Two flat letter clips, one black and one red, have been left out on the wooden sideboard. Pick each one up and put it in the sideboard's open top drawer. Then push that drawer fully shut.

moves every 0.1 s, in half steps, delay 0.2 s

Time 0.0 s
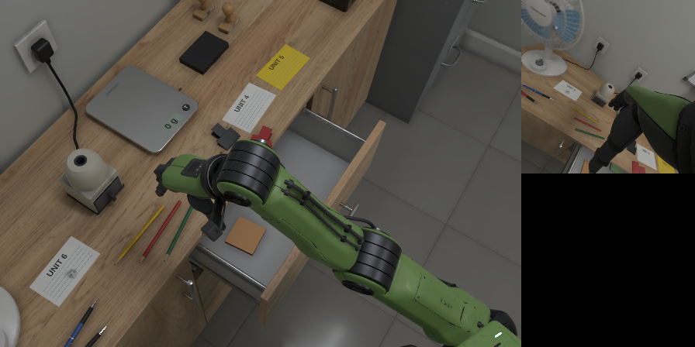C561 R478702347500600500417500555096t515488623i521606624m504606625r487607622e549706325

hold
R500498500
R500492500e500492500
R500482500e500484500
R500474500e500476500
R500468500e500468500
R500462500e500462500
R498454500e504452496
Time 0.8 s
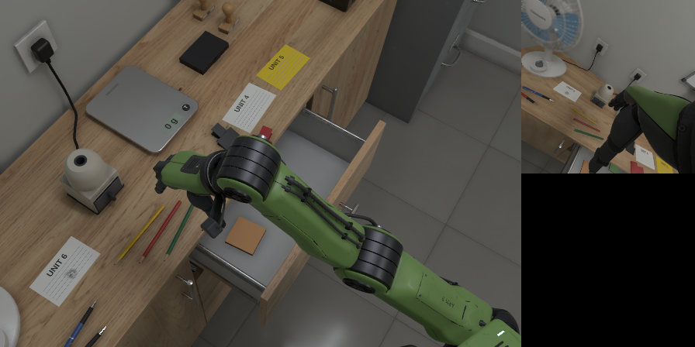C561 R478699347500600500417500555096t515488623i521606624m504606625r487607622e549703325

R498448500e506446494
R500444498e508444495
R500446500e504448496
R498450500e502452498
R498450500e502452498
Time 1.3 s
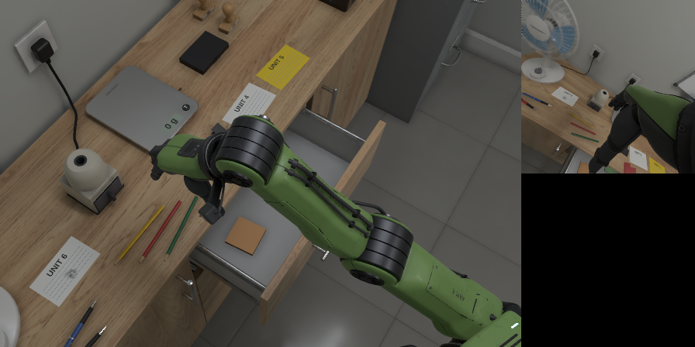C561 R478687347499600501417499555096t515488623i521606624m504606625r487607622e550691325

R498452500e500454500
R498452500e500456500
R498450502e502452498
R498450500e502452498
R498452500e500454500
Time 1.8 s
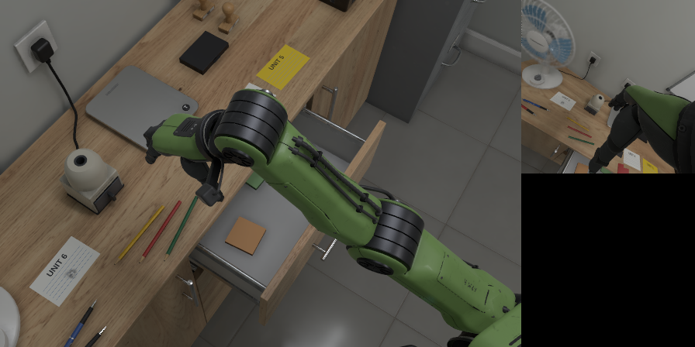C561 R478674347499600501417499555096t515488623i521606624m504606625r487607622e550678325

R496454500e500456500
R498452502e500454500
R498450500e502454500
R498450500e502454500
R498450500e502454498
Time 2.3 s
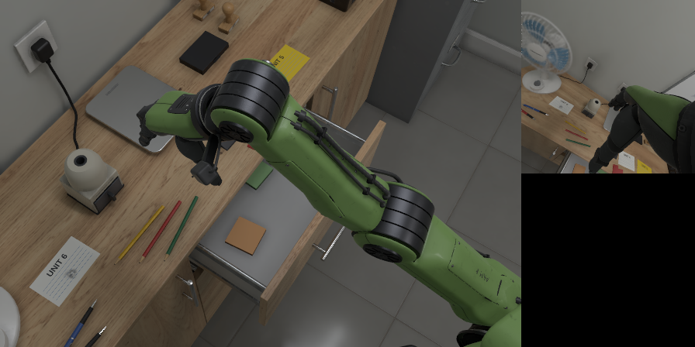C561 R478662347499600501417499555096t515488623i521606624m504606625r487607622e550666325

R498452500e502454500
R498452500e500454500
R498450500e502452500
R498450500e502454500
R498450500e502454500
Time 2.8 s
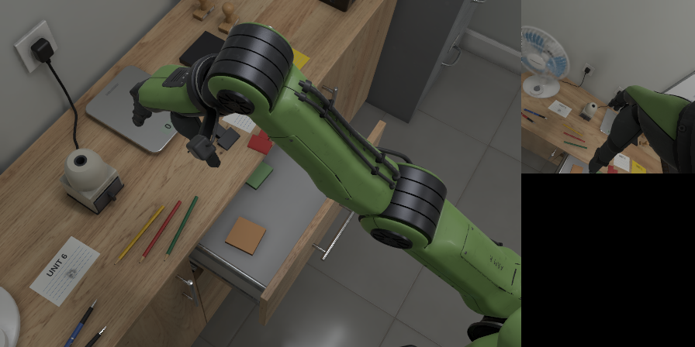C561 R478649347499600501417499555096t515488623i521606624m504606625r487607622e550653325

R498452502e502454500
R498452502e500454500
R498452500e500454500
R498450500e500454500
R498450500e502452498
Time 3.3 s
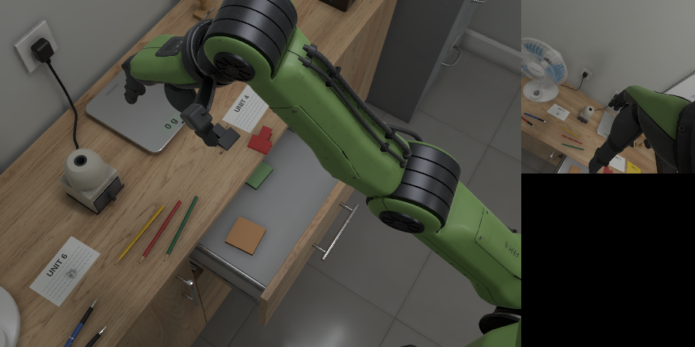C561 R478637347499600501417499555096t515488623i521606624m504606625r487607622e550641325

R500452500e500454500
R500458500e496460504
R498466500e492470505
R498476500e494478504
R500486500e498486502
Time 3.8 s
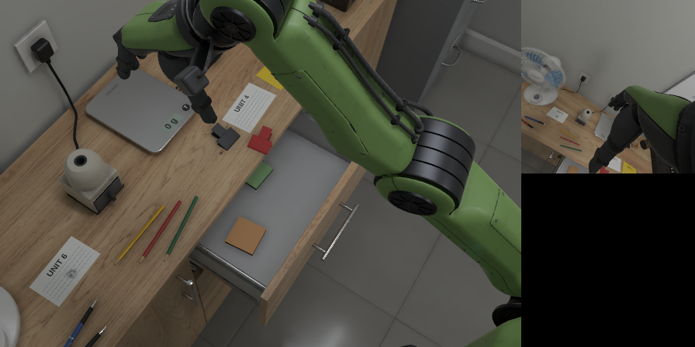C561 R478625347500600500417499555096t515488623i521606624m504606625r487607622e549629325

Re500494500
hold
R500498500
hold
hold
hold
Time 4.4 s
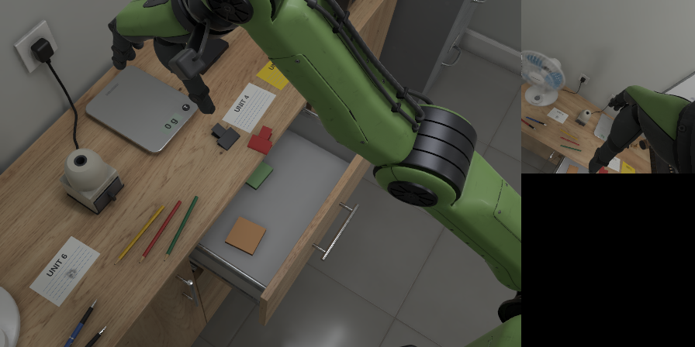C561 R478621347500600500417500555096t515488623i521606624m504606625r487607622e549625325

Ri499500500m500496500
Ri497500500m500476497r500484501
Ri496500500m501450480r500456492
Ri495500500m502446456r502439465
Rm502468457r503454448
Rm501489475
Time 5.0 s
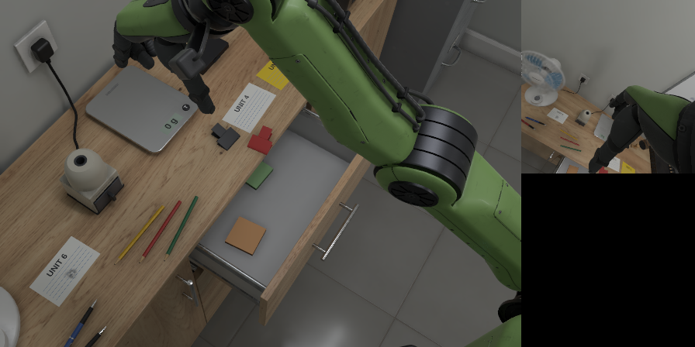C561 R478621347500600500417500555082t515488623i518605624m505565613r487572618e549625325

hold
Rm500499495r500499494
Rr500501496
hold
R500500502t500503501i500492502r500501498
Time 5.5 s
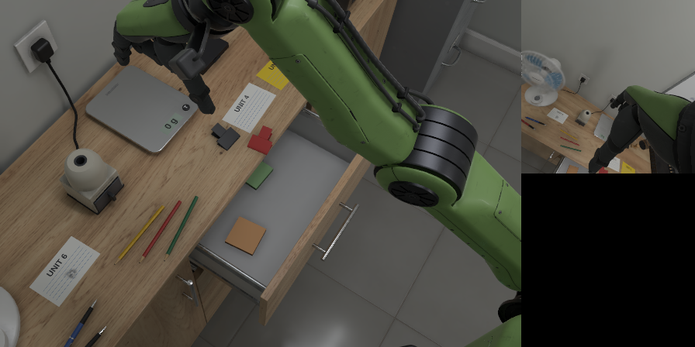C561 R478621347500600500417500555072t515488623i515605624m506544576r490539569e549625325

R495506510500498500500t500511502i500490502
R492516521498496502500t500511501i500491501
R489528535498496504500t500511500i500495500
R489538545498494506500t500503500i500496500
R490546551499494510500t500501500i500499500
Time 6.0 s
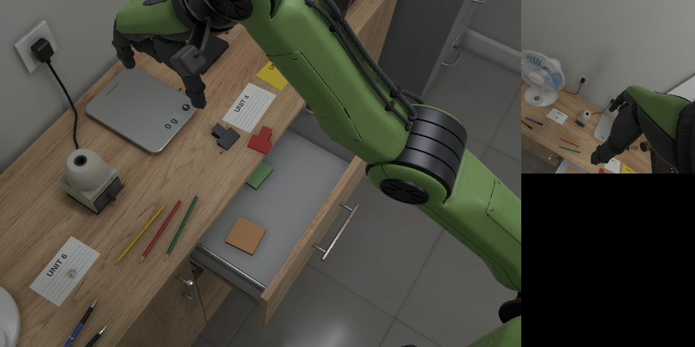C561 R477623349499600500416499554056t515499625i515595626m506544574r490540566e547628327

R492554554501494512500t500506501i500493501r500500499
R496558556505496514500t500501500i500498500r500500501
R500560554505498514500t500505500i500494500r500500499
R506562551507500517500t500514500i501486500m500500497r500500498
R513564547509500519500t499500500i500499500m500499500r499500500
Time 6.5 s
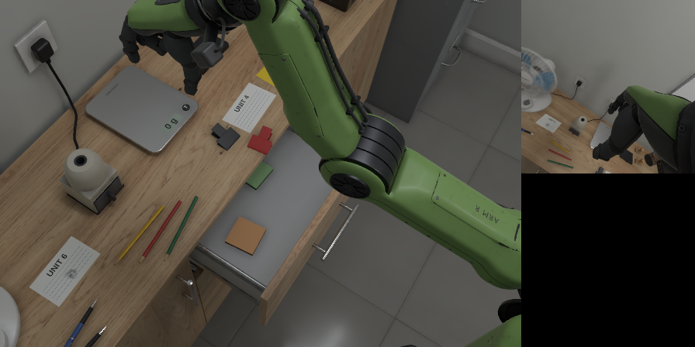C561 R474637363488599501414489550048t515504625i515589626m506544574r490540566e538651340

R519568546511502519500t500495499i500507499m500500501r500500501
R523570546511504519500m500500502
R529576544513506519500
R535582545514508521500
R543590543514512521500
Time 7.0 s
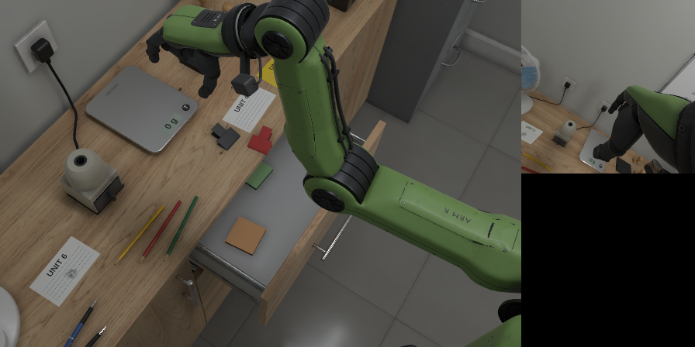C561 R477654376471595510419470550048t515504624i515590625m506544574r490540566e536680349

R547594544516514521500
R551594540516514521500
R553596538516514521500
R557596536517516519500
R558596534517514517500
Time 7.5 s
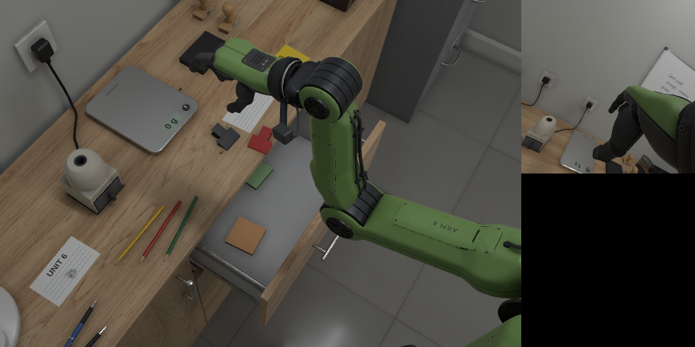C561 R489678388454585527433447552049t515504624i515590625m506544574r490540566e547715353

R560596532515514515500
R560596532515512515500
R560594532513508513500
R562594533511506511500
R562590531509502509500
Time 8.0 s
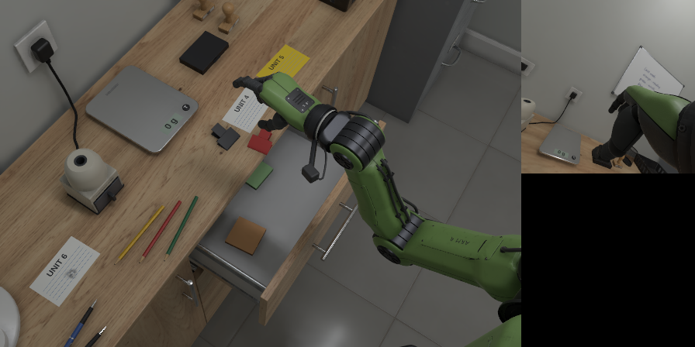C561 R504703398446572544449430550049t515503624i515591625m506544574r490540566e576745352

R562588531508498507500
R558580530506494504500
R552574528502490500500
R544564523500490500500
R539554521500490498500
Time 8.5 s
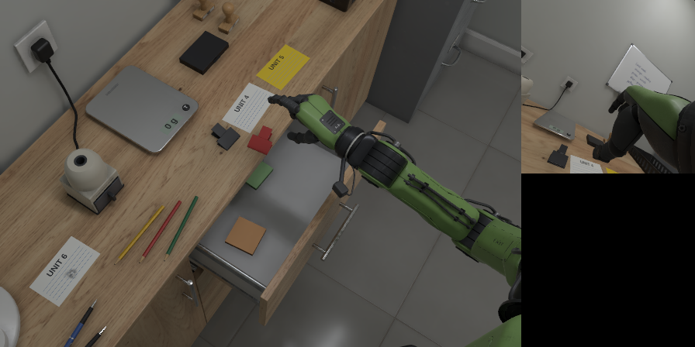C561 R519725406441565548453424544049t515503624i515590625m506544574r490540566e617752356

R533542518500490498500
R527534514498492498500
R519526509498494498500
R514520507498494498500
R508510505
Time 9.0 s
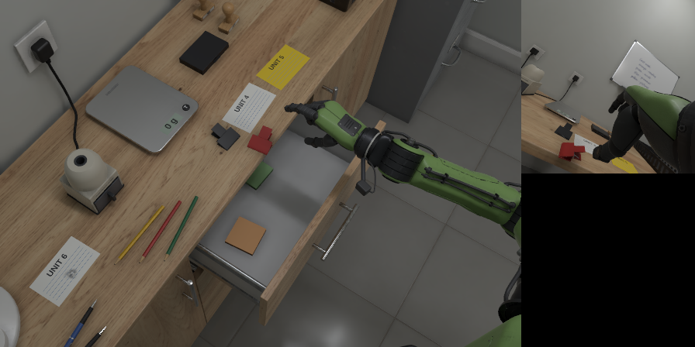C561 R528738411438566542448425541049t515503624i515590625m506544574r490540566e639742362

R504504500
hold
hold
R494502502502504496500t500502500i500498500
R488506501505510492500t500507501i500493501m500500499
R480508499505514486500t500502500i500498500m501500500
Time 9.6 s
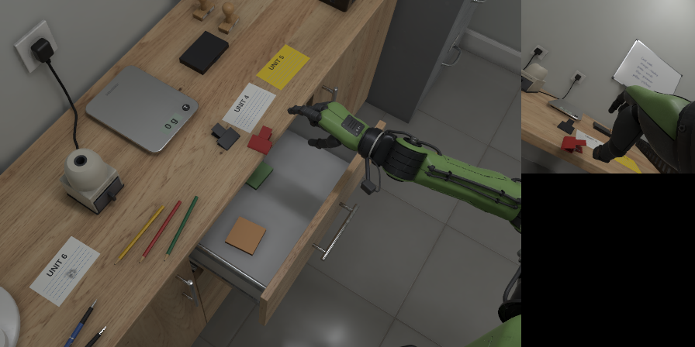C561 R529740411438567541446426540049t515503624i515590625m506544574r490540566e642740363

R476510498505514482500t500506500i500494500m500500499
R472514500506514476500t500499500i500501500m500500501
R468516502504514470500
R462514503501510466500
R460514503497508462500
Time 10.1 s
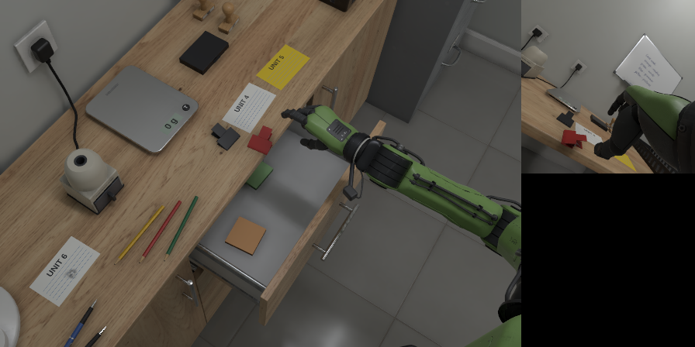C561 R525742412452572550442431543040t515509624i515584625m506544574r490540566e628750356

R462516503493504461500
R466516505491500461500
R467516508489496463500
R467514508489494463500
R469516506487494465500
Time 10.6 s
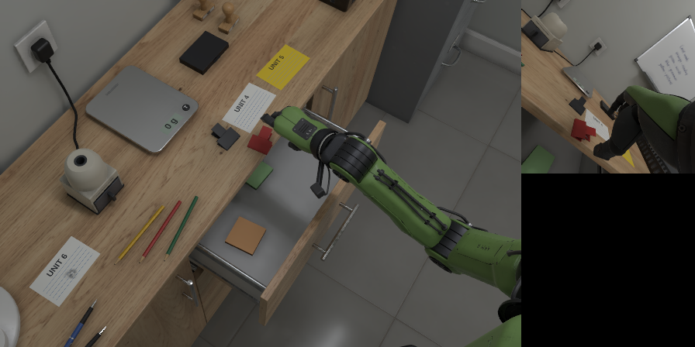C561 R516747413481585550425455548043t515507625i515587626m506544575r490540566e601754351

R473518506486492467500
R477520506486492471500
R479522507488492475500
R483526507488494479500
R487532507491494483500
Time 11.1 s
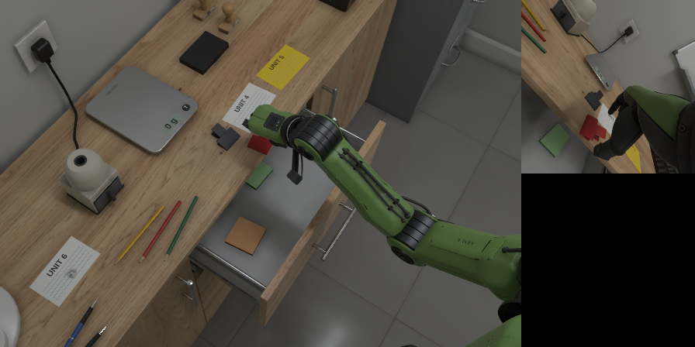C561 R510752414506592539412486546043t515507625i515587626m506544575r490540566e582748353

R494534506495496492500
R500536504
R502528502500500500500
R502520502
R500510500
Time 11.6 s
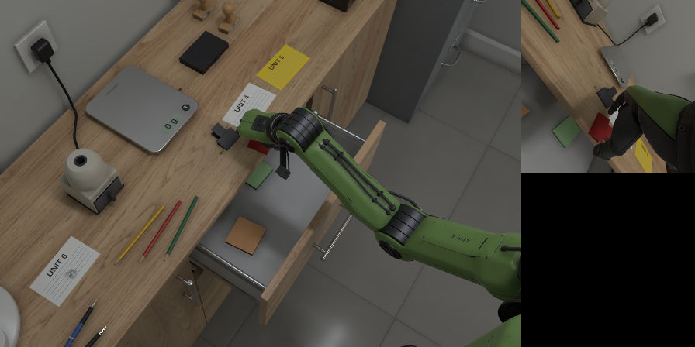C561 R508761416517593533410501543043t515507625i515587626m506544575r490540566e577745354

hold
hold
Rt500503500i501496500
Rt499511500i500488500
hold
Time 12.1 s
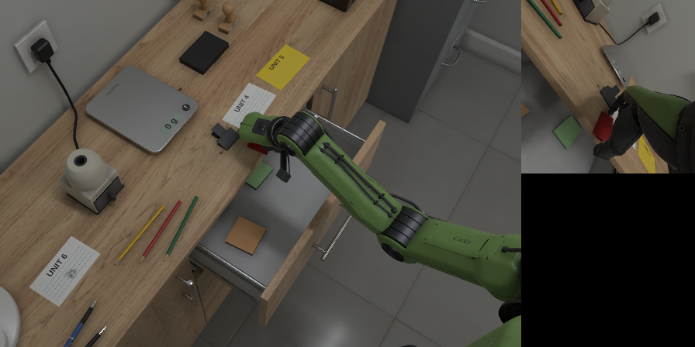C561 R507762416516593534410499543043t515507625i515586625m506544575r490540566e578746353

Rt500510500i501488500
Rt501500500i502497500m500500499
Rt501504499i502492499m500500497r500500498
Rt500508498i502488498r500500497
Ri502488499m500500497r500500497
Rt500510499i502487499m500500497r500500497
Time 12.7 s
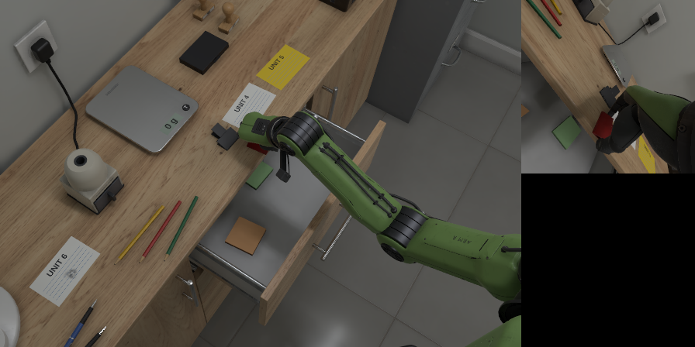C561 R507762416515593534410499543030t515517625i514580625m506544574r490540565e578746353

Rt501510499i502487499m500500497r500500497
Rm500500497r500500497
Rm500500497r500501497
Ri502486498m500500497r500501497
R504506500
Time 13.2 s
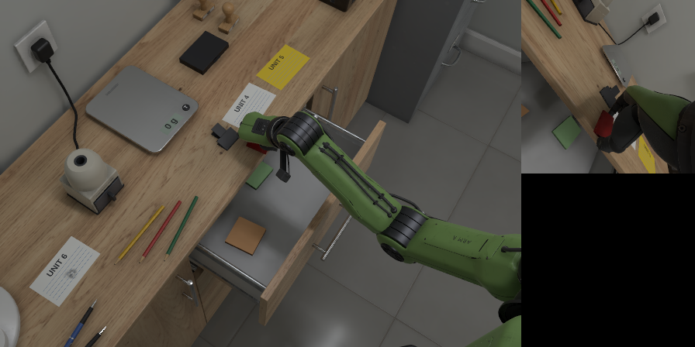C561 R507762416515593534410499543027t515519624i514578625m506544569r490540560e578746353

R504492500m500500497r500501498
R508476499498502498500
R521464492500506502500
R542466481500512506500i501489499m500501499r500501499
R566486471497520508500
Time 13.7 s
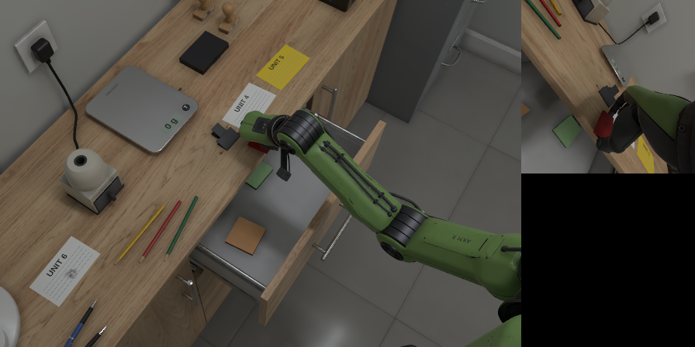C561 R508761416516593534410500543027t516518624i515577625m506544564r490542556e577745354

R581510468495528510500
R580544472491530509500
R570572481487532507500
R553592492484530505500
R534600503482526503500
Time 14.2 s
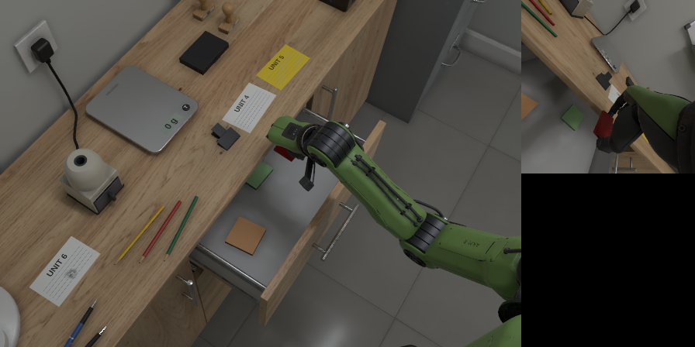C561 R524760409515595528420495560027t516518624i515577625m506545563r490543556e592752352

R519604511480524499500
R507604517480522497500
R495592520480518495500
R488578521482514495500
R485562519486508495500
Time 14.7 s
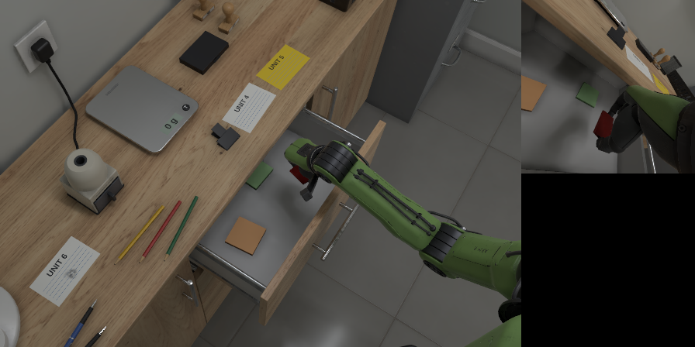C561 R533787409519598507437506577027t516518624i515577625m506545563r490543556e600755349

R485550517490506495500
R487540515492504497500
R489538511494502498500
R491534507496502500500
R494530506
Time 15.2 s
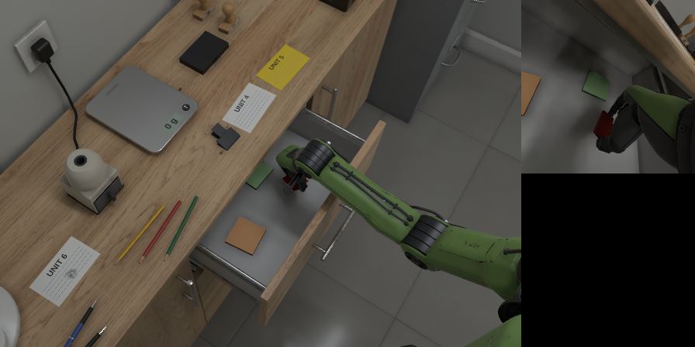C561 R529803413524597493444519581027t516518624i515577625m506545563r490543556e590751352

R496524504500500502500
R498518502
R500510502
hold
R500500500
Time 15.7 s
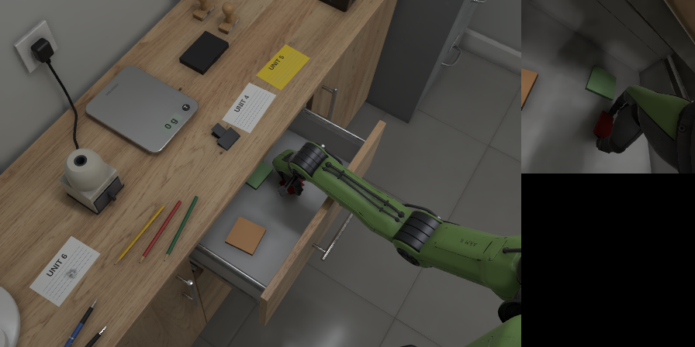C561 R528810415523597491444521580027t516518624i515577625m506545563r490543556e586750353

hold
Rt501508499i501492499
R500498500t500503500i500497500
Rt500499500i500501500
R500496500t500498500i500502500
R500494500t500497500i500503500
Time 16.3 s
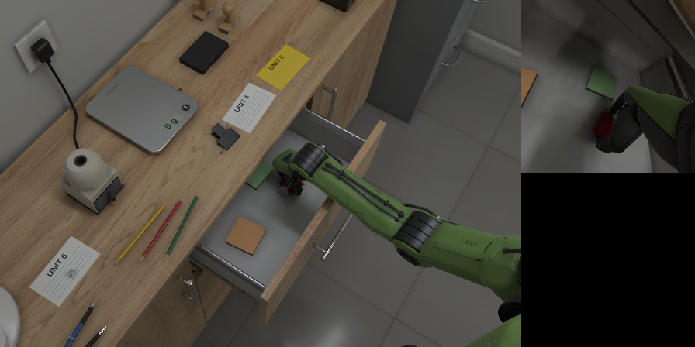C561 R528811415523597491444521580029t516517625i514577626m506545563r490543556e587750353

R502484498t500496500i500504500
R504472494502500500500t499488500i500511500m500499505r500498504
R509466491504502502500m500498507r500499505
R513462487506506506500m500499507r500500506
R517456481509508513500m500500506r500499506
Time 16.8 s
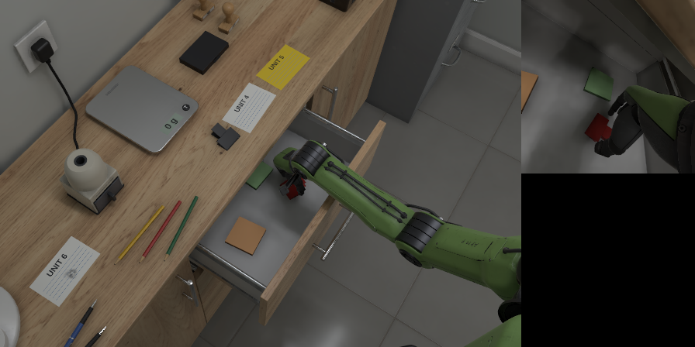C561 R528806414523597492444520581042t515508625i514587626m506544566r490542558e588750352

R520448477513512519500
R520438475514516525500r500499503
R518430473512518529500m500500501
R510426475510518531500r500500501
R503422480508518533500
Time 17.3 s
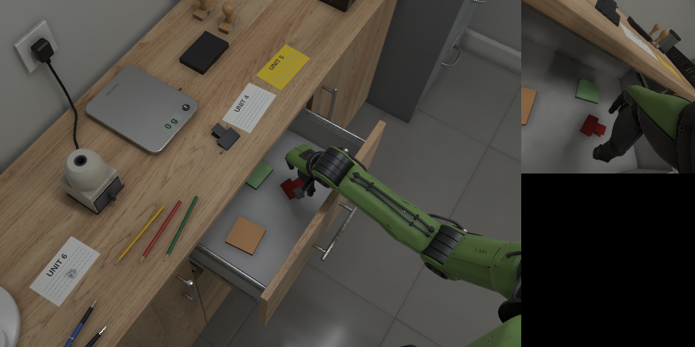C561 R533793409506600501452502587048t515504625i514590625m506543573r490540565e601756348

R495422484506518533500
R491422487503518534500
R482424493501518534500
R474428496499518536500
R464436503497516536500
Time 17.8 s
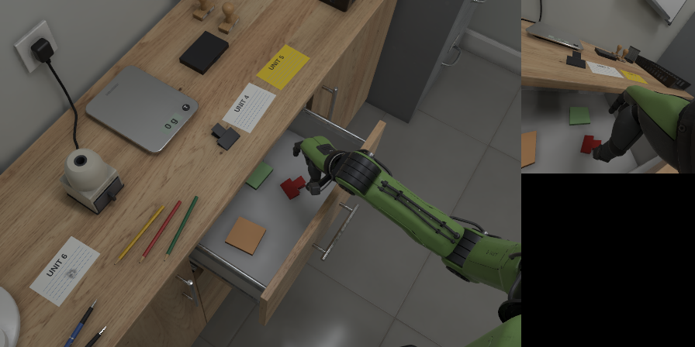C561 R531772405477597508469485594048t515504625i514590625m506543574r490540566e612757347

R453444511493516536500
R441454518491514535500
R432464523488514533500
R430476525486512529500
R430482527488510527500
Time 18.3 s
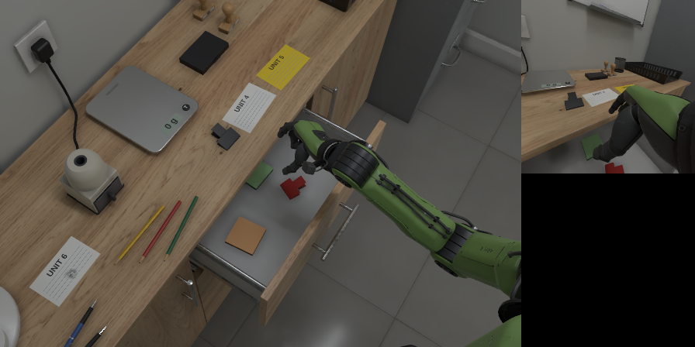C561 R518757407449585508489484598048t515504625i514590625m506543574r490540566e606756350

R436488525488510525500
R444490524488508521500
R452492521491506517500
R459494517493506514500
R471496514495504512500
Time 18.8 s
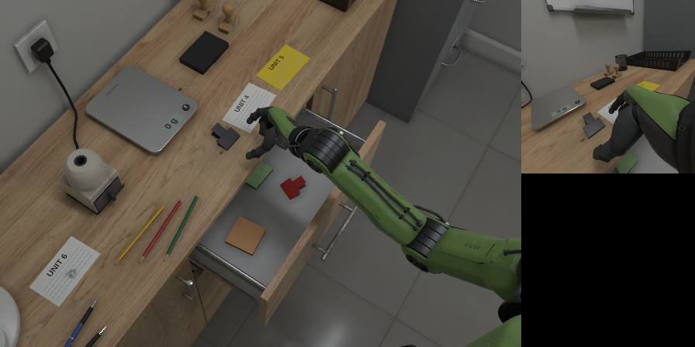C561 R500752414432573504500494600048t515504625i514590625m506543574r490540566e591753351

R479496508495504508500
R490498505498502504500
R496500502
hold
hold
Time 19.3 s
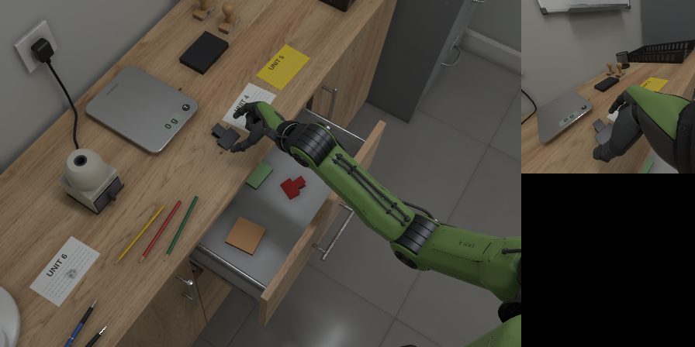C561 R494751416427568503503499600048t515504625i514590625m506543574r490540566e585750351

R486498505500498500500
R469500512500498502500
R465514513498498502500
R473530510
R486538505500498500500
R494538502500498502500
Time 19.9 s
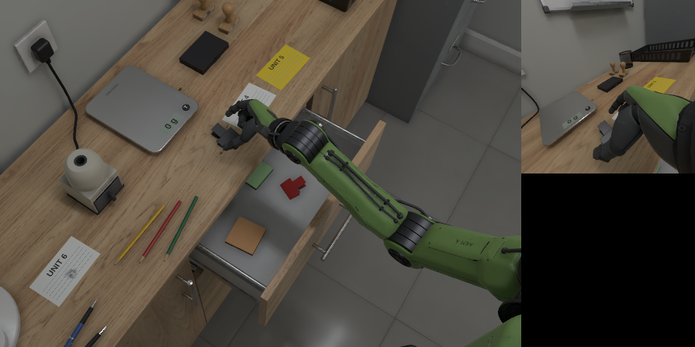C561 R489752418426567502502499600048t515504625i514590625m506543574r490540566e581748352

R500532500
R500524498
R489514489500496500500
R478504478500494500500
R476498476500494500500
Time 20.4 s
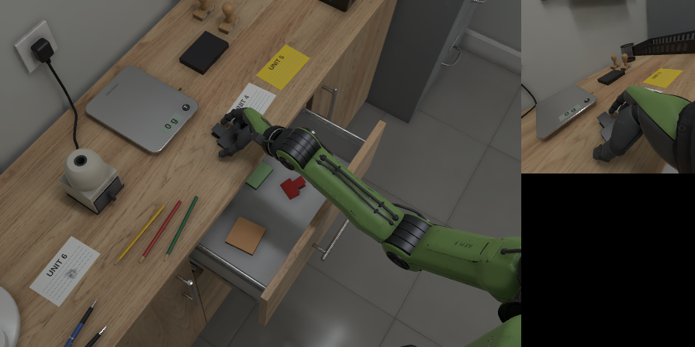C561 R487761418425567501501500600048t515504625i514590625m506543574r490540566e581749350

R482498477500494500500
R488500479500494500500
R490498477
R493486483
R498472494
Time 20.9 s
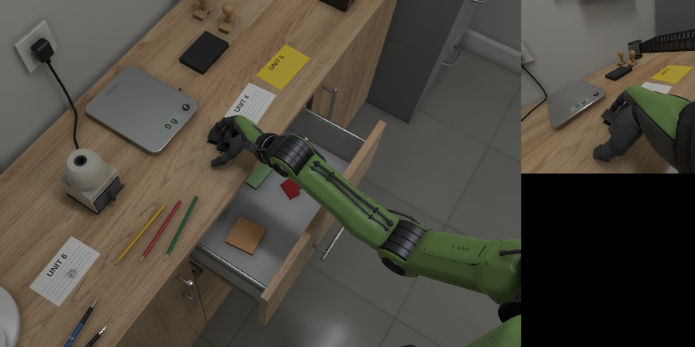C561 R482762412426567497496500600048t515504625i514590625m506543574r490540566e578749347

R510462505502502500500
R521460510502506502500
R533472514500508504500
R539486517500510506500
R539496519502510506500
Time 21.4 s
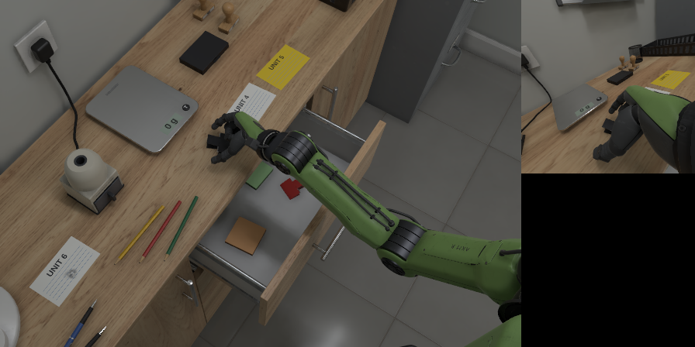C561 R484754412425566498496500600048t515504625i514590625m506543574r490540566e578749348

R533500514502508506500
R525502512500506504500
R518502507500504502500
R510500505
hold
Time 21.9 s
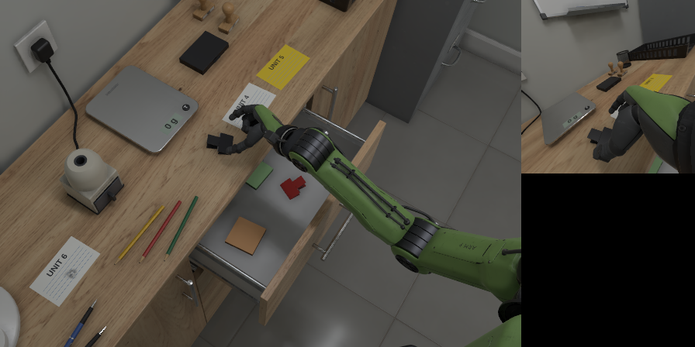C561 R492753416422562504504500600048t515504625i514590625m506543574r490540566e586751350

hold
hold
R486512499498498500500i501499500
R474522500498496502500t501505500i501494500m500500499r500500499
R472530500t500501500i500499500m500500501r500500501
R478534500500496502500t500506500i500495500m500500499r500500499
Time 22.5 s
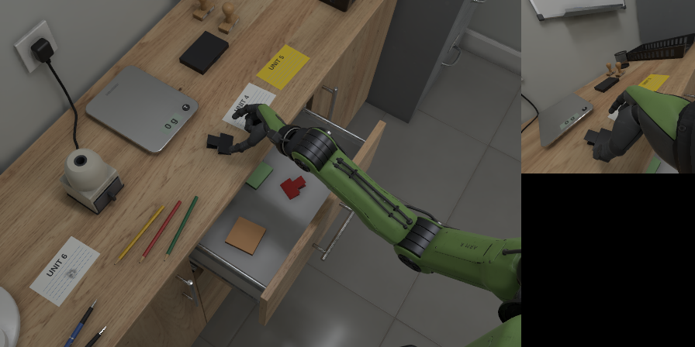C561 R493754416422562504505500600048t515504625i515590625m506543574r490540566e587751350

R486534499t500501500i499500500m500500501r500500501
R492528499t500503500i500496500m500501500r500500499
R496522500498500500500t500499500i500502500m500500501r500500501
R498516500
Rt500498500
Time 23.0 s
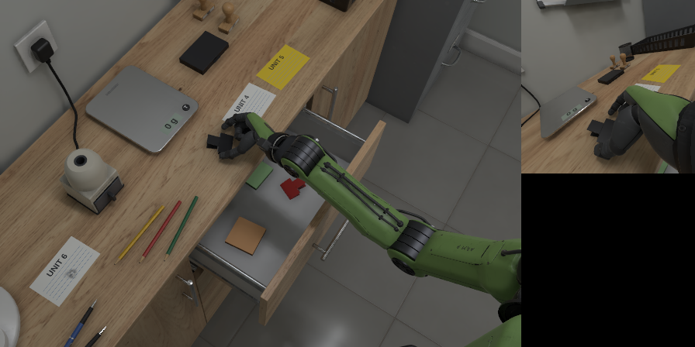C561 R487762416421561501502500600041t515508625i515585626m506543574r490540566e584751348

hold
hold
Rt499507500i499492500
Rt499511500i499489500
hold
Rt500505500i500498500
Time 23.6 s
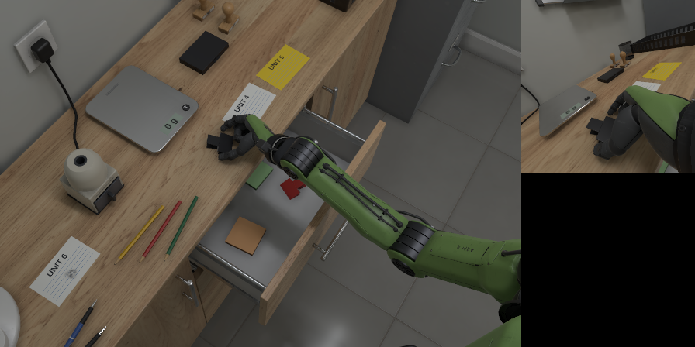C561 R487763416421561501502501600038t516510625i515583626m506543575r490540566e583751348

Rt500502499i500495499m500500499r500500499
Rt500506499i501491499m500500497r500500497
Rt500509498i501487498
Rm500500497r500500497
Rt499512498i500488498m500500497r500500497
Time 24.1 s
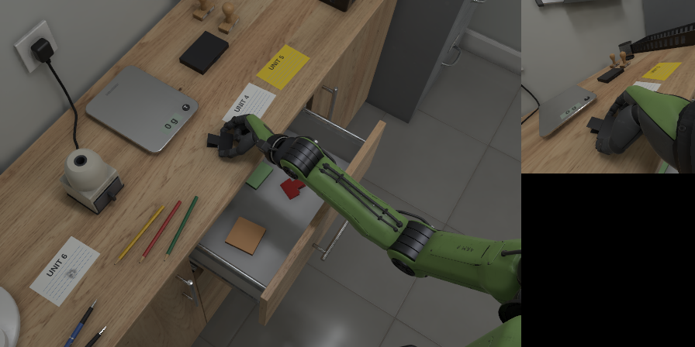C561 R487763416421561501502501600029t516516624i516577626m506543573r490541564e583751348

Rm500500497r500500497
Rm500500497r500500497
Rm500500497r500501497
hold
R500498498t500512499m500500497r500501497
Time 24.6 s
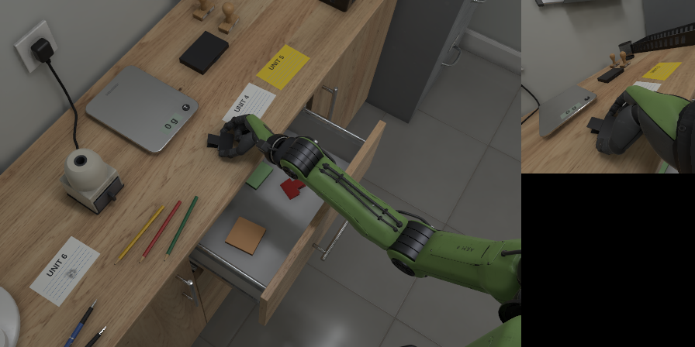C561 R487763416421561501502501600028t516517624i516576625m506543568r490541560e583751348

R500482498
R511466493502500496500
R525456482505498492500m500501498r500501499
R545462467507496488500
R562468454509494483500
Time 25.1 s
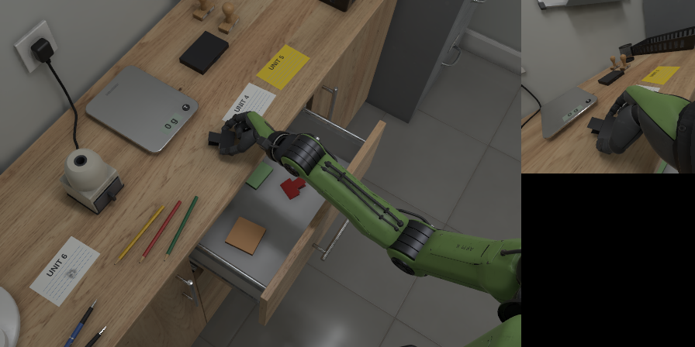C561 R489758415422563501502500600028t515517624i515575625m506544564r490542556e584751349

R576478443510492477500
R583490438510490473500
R581508438508488469500
R572526445507486464500
R557546456503484464500
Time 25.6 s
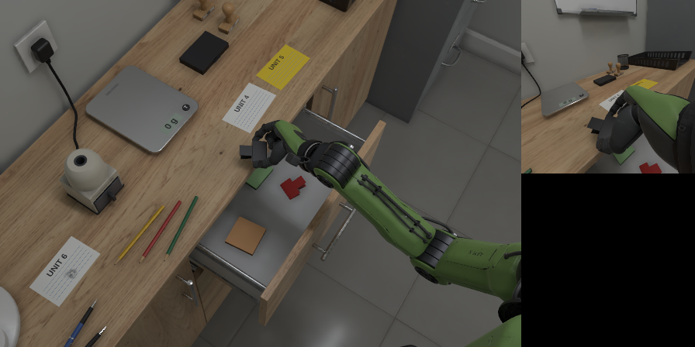C561 R508753403435576503494492599028t515517624i515575625m506544563r490543556e596756346

R543562467501484464500
R528572480499482464500
R517580489497482464500
R506586496495482466500
R498588504492482467500
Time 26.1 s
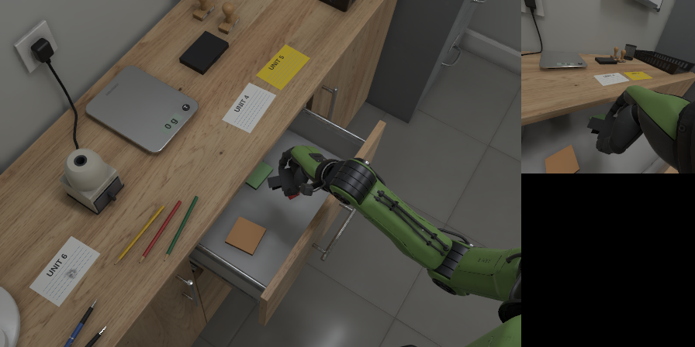C561 R522768394462593497477494597028t515517624i515575625m506544563r490543556e605759342

R489586511490482467500
R481580519490480469500
R476570522490480473500
R474556522492484477500
R474540522491486483500
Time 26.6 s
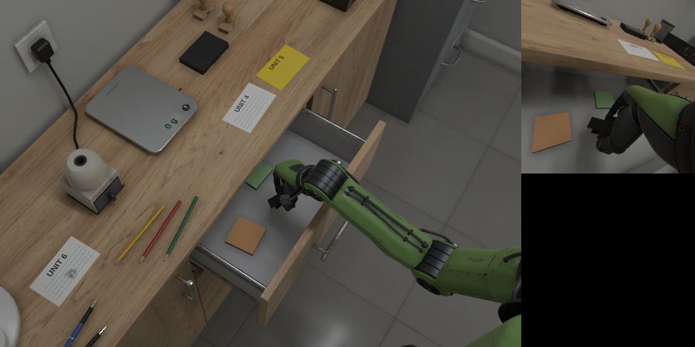C561 R520791396493599486461510592028t515517624i515575625m506544563r490543556e596758341

R474528520493490487500
R479526518495492492500
R485526515496494496500
R489528509498496498500
R494528506
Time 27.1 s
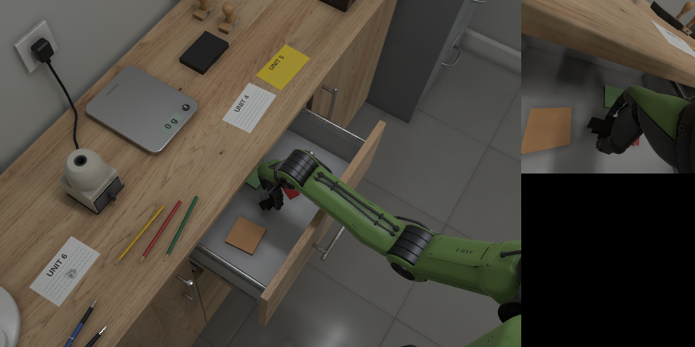C561 R514801401508598479454522586028t515517624i515575625m506544563r490543556e583752346

R498528502500500502500
R500526500
R502524500
R500522500
R500516500
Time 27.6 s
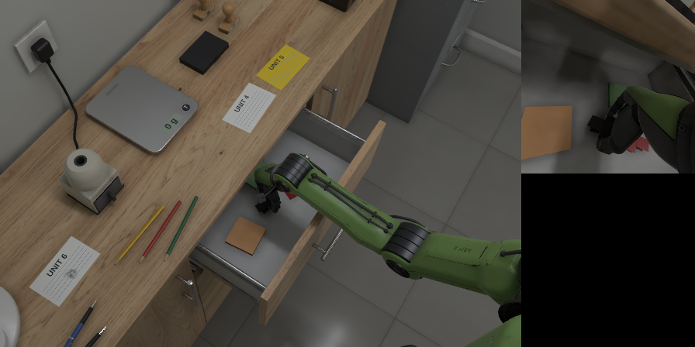C561 R513808402508597479453523585028t515517624i515575625m506544563r490543556e580751347

hold
hold
hold
Rt501505499i500495499
R500498500t500499500i500499500
R500496500t500499500i500502500
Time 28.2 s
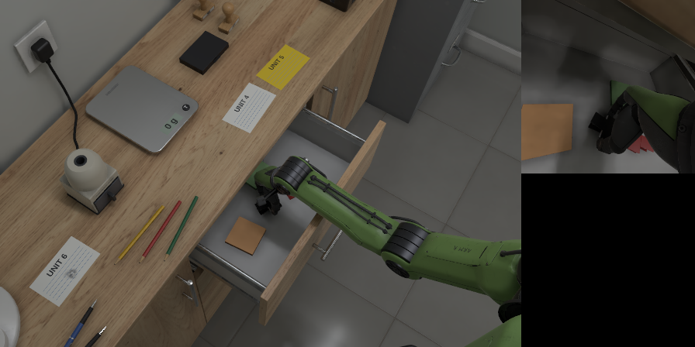C561 R513811402508597479453523585027t515517624i515575625m506544563r490543556e580751347

R502494500t500498500i500503500
R504484500t500497500i500504500
R504474496t500493500i500508500m500499503r500499502
R509468491504500504500m500500506r500499505
R517470485507502509500m500499507r500499505
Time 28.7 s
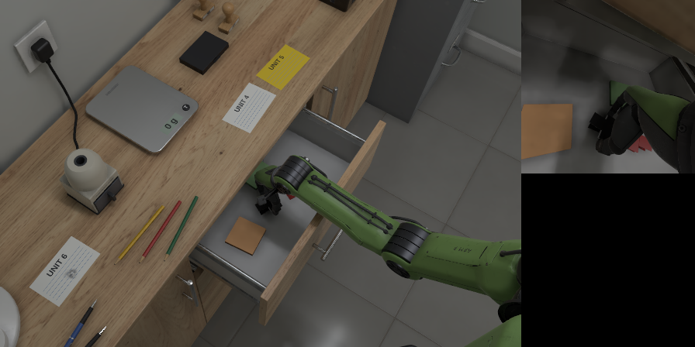C561 R514809402508597479453523585032t515514624i515578625m506544563r490543556e581751347

R524466480511502513500m500500506r500499506
R524458474513500515500m500500505r500499505
R524444468515498517500r500499504
R525432466516496521500m500500502
R523418464520494524500
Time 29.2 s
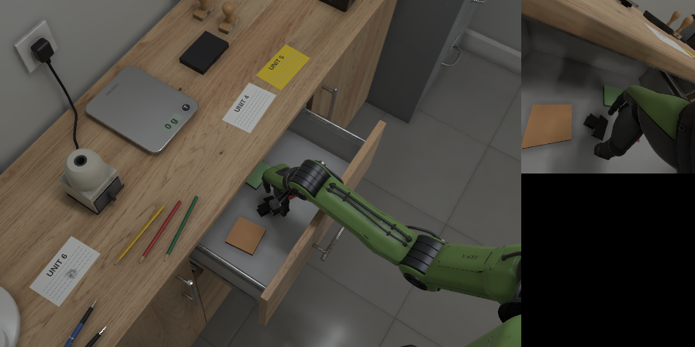C561 R518800398499599486452512587041t515508624i515585625m506544572r490541564e591757342

R521410463520492524500
R519402459522490524500
R521402457524488526500
R525410454526484524500
R530426452526482522500
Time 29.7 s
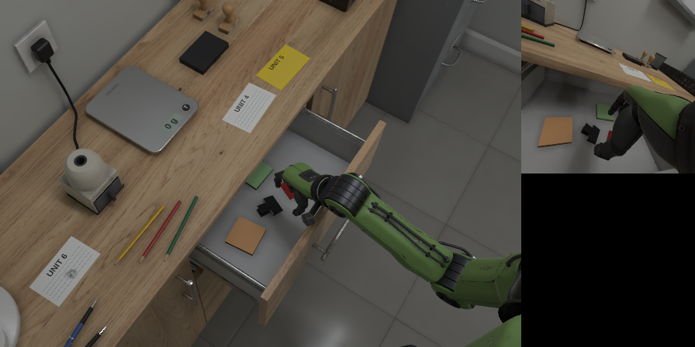C561 R523778389479598504448485584041t515508624i515585625m506543574r490540566e608762335

R536450449526480522500
R542472445527478520500
R544492445523476516500
R546508449521474512500
R546520453517472509500
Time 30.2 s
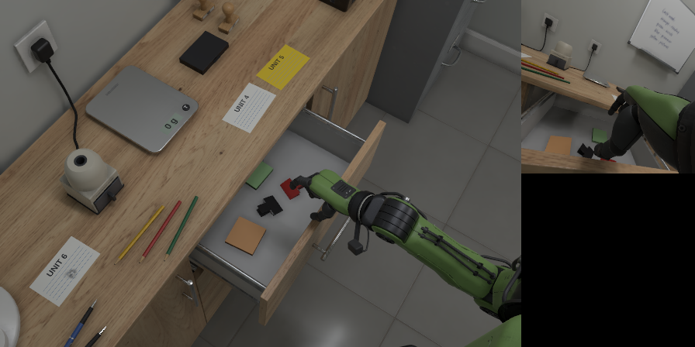C561 R532760377457588521441455567041t515508624i515585625m506543574r490540566e630762329

R543528457515472509500
R541534463514470507500
R540540471512472505500
R538546479510474505500
R535550485510478505500
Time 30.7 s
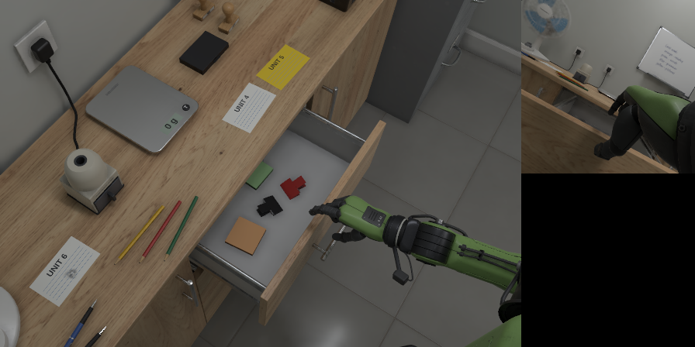C561 R543765365444580522432441543041t515508624i515585625m506543574r490540566e657750327

R529552494508486507500
R524552502508492507500
R519552509508498507500
R515546513505500508500
R509540513505502508500
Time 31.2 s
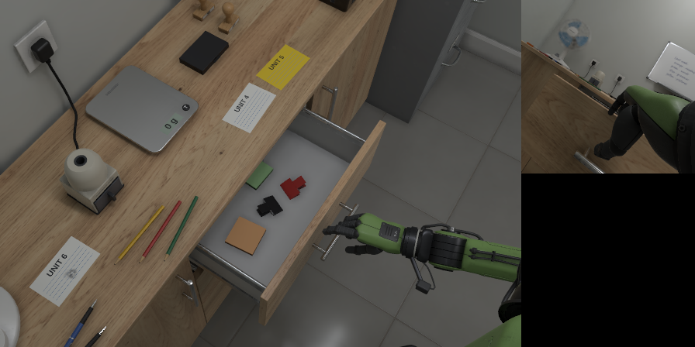C561 R551778362437575519429434526041t515508624i515585625m506543574r490540566e667743328

R507532511
R504518506502502502500
hold
hold
hold
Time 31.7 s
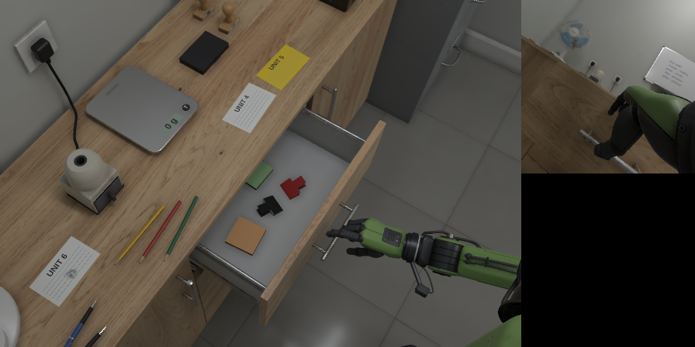C561 R553787365433571522433429524041t515508624i515585625m506543574r490540566e665745324

R494500502494504502500
R488498505488508501500
R481498507482510503500
R473496512480514505500
R454500523479518508500
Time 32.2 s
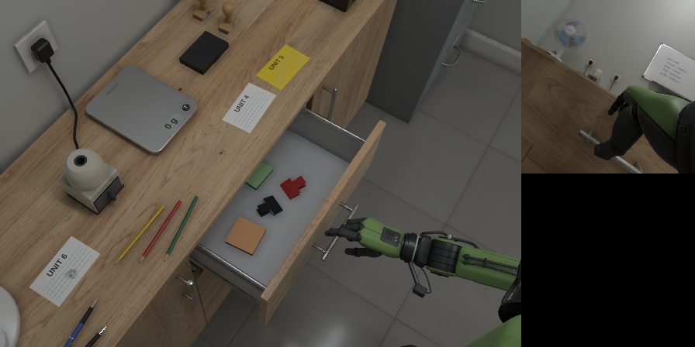C561 R552787366433571521434430529041t515508624i515585625m506543574r490540566e664747323

R436500531481522511500
R421500542481522513500i499510501
R414500550479520512500i499518501
R416500552481518511500i499521501
R418498548483514509500i499522500
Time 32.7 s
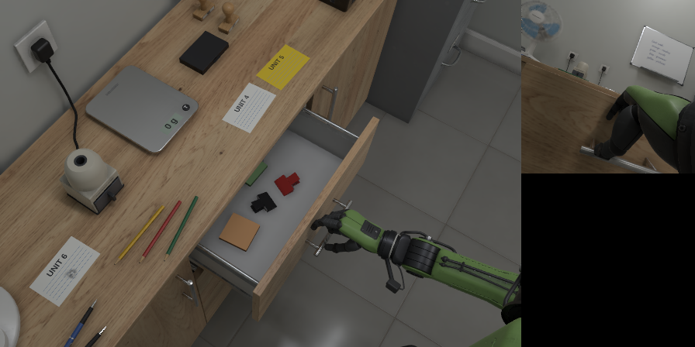C561 R540786371430569519447432551034t515508624i516571624m506543574r490540566e650756318

R427496545485512509500i499524500
R431496543487508509500i499526499
R437494539491506507500i499527499
R443494536493506508500i499529498
R449494532496504506500i499529497
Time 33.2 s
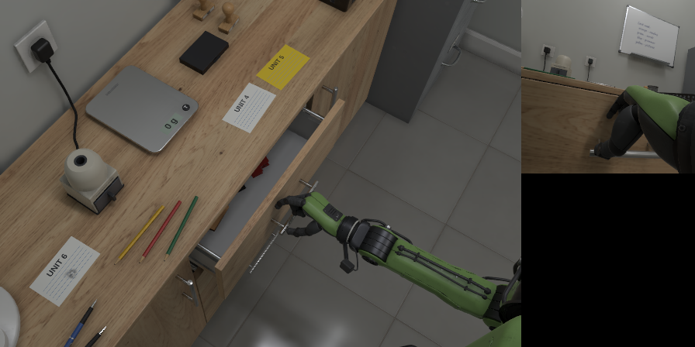C561 R520787382427566517459438567036t515508624i516575625m506543574r490540566e628764321

R456492529496504506500i499530496
R464492523i499528496
R470492520498502504500i499527496
R479494512i499524495
Ri499522495
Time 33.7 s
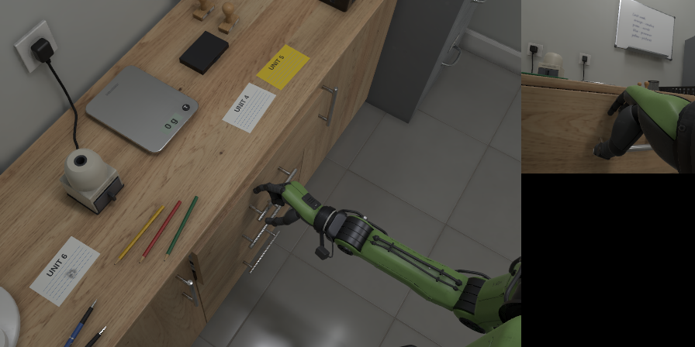C561 R509787388425564516465440572042t515508624i515586626m506543574r490540566e616765325

Ri500517495
Ri500514496
Ri500513497
R496496506i500511498
R491496507i500510499
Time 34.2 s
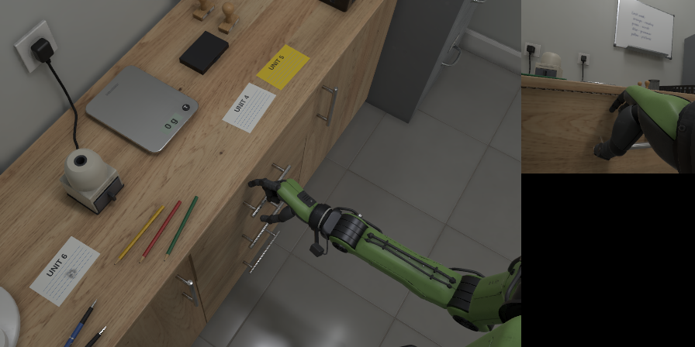C561 R507786390424563516466440572045t515508624i514593624m506543574r490540566e613764325

R487496509502500500500i500509499
R485498509i500509499
R483500509i500509499
R483500507i500509499
R500502500i500510499
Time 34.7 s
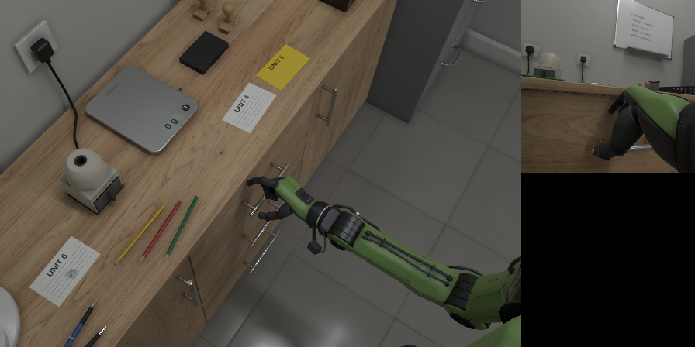C561 R506786391424563517466439572043t515508624i515589625m506543574r490540566e612764326

R500504496i500511499
Ri500510499
hold
Ri500507500
R496502500i500506500
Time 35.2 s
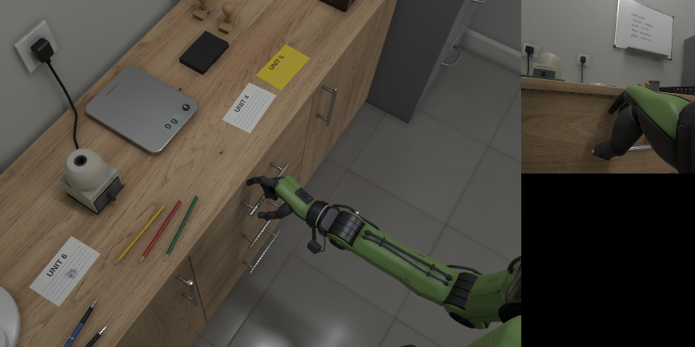C561 R506786391424562517466439572043t515508624i515589625m506543574r490540566e612764327

R498502498t500495500i501512499
R511498487t500489500i501519497
R528490476500498500500i501520496
R547482465500496500500i501516496
R559482458498496500500i500498501
R561482456498496500500i499490503
R559484460498494500500i499489503
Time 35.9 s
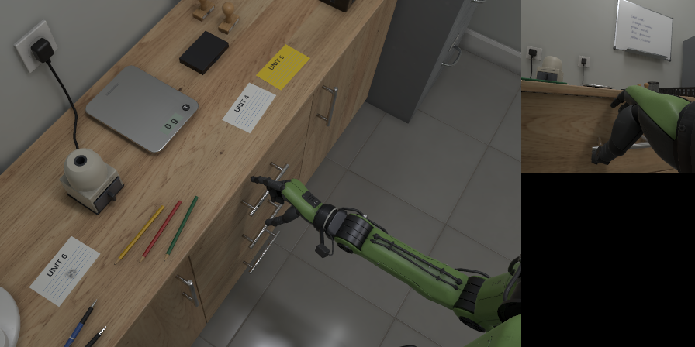C561 R511784387424563516465439572063t515498624i516608622m506543574r490540566e618764324

R553486466498494502500
R546486469498494502500
R540488475498494500500
R534490478498494500500
R521494488
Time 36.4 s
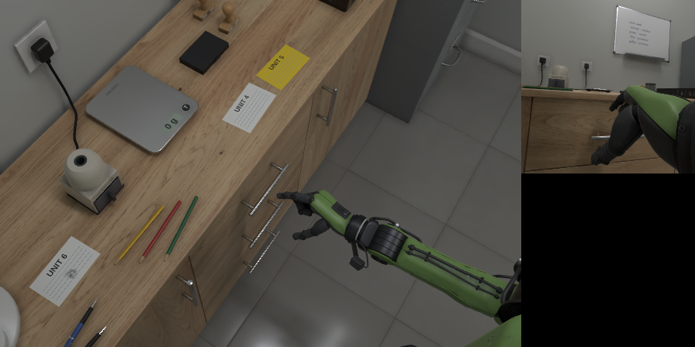C561 R525780378423562511462441571058t515497624i515597625m506543574r490540566e636762321

hold
R500500500
hold
hold
hold
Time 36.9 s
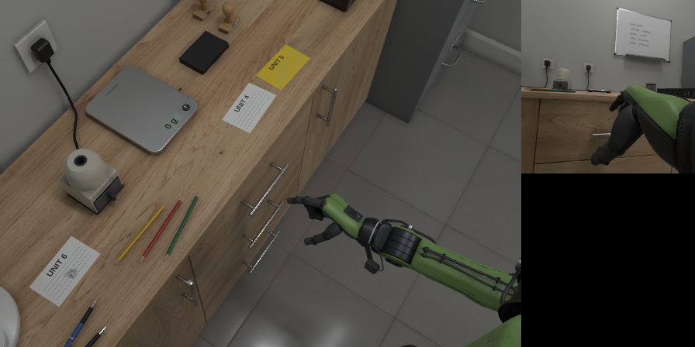C561 R530778375422563508460441571059t515497624i515597625m506543574r490540566e642759321

hold
hold
hold
hold
hold
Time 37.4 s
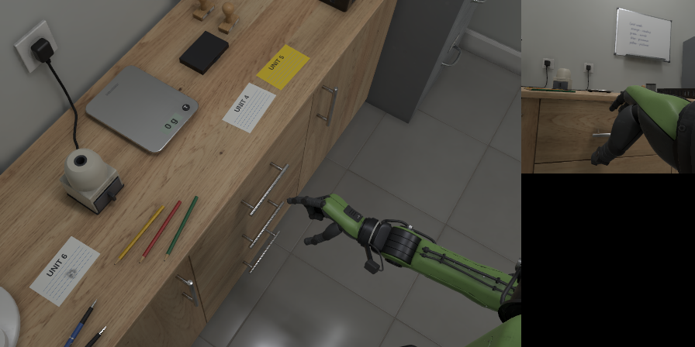C561 R530778375422563508460441571059t515497624i515597625m506543574r490540566e642759321

done
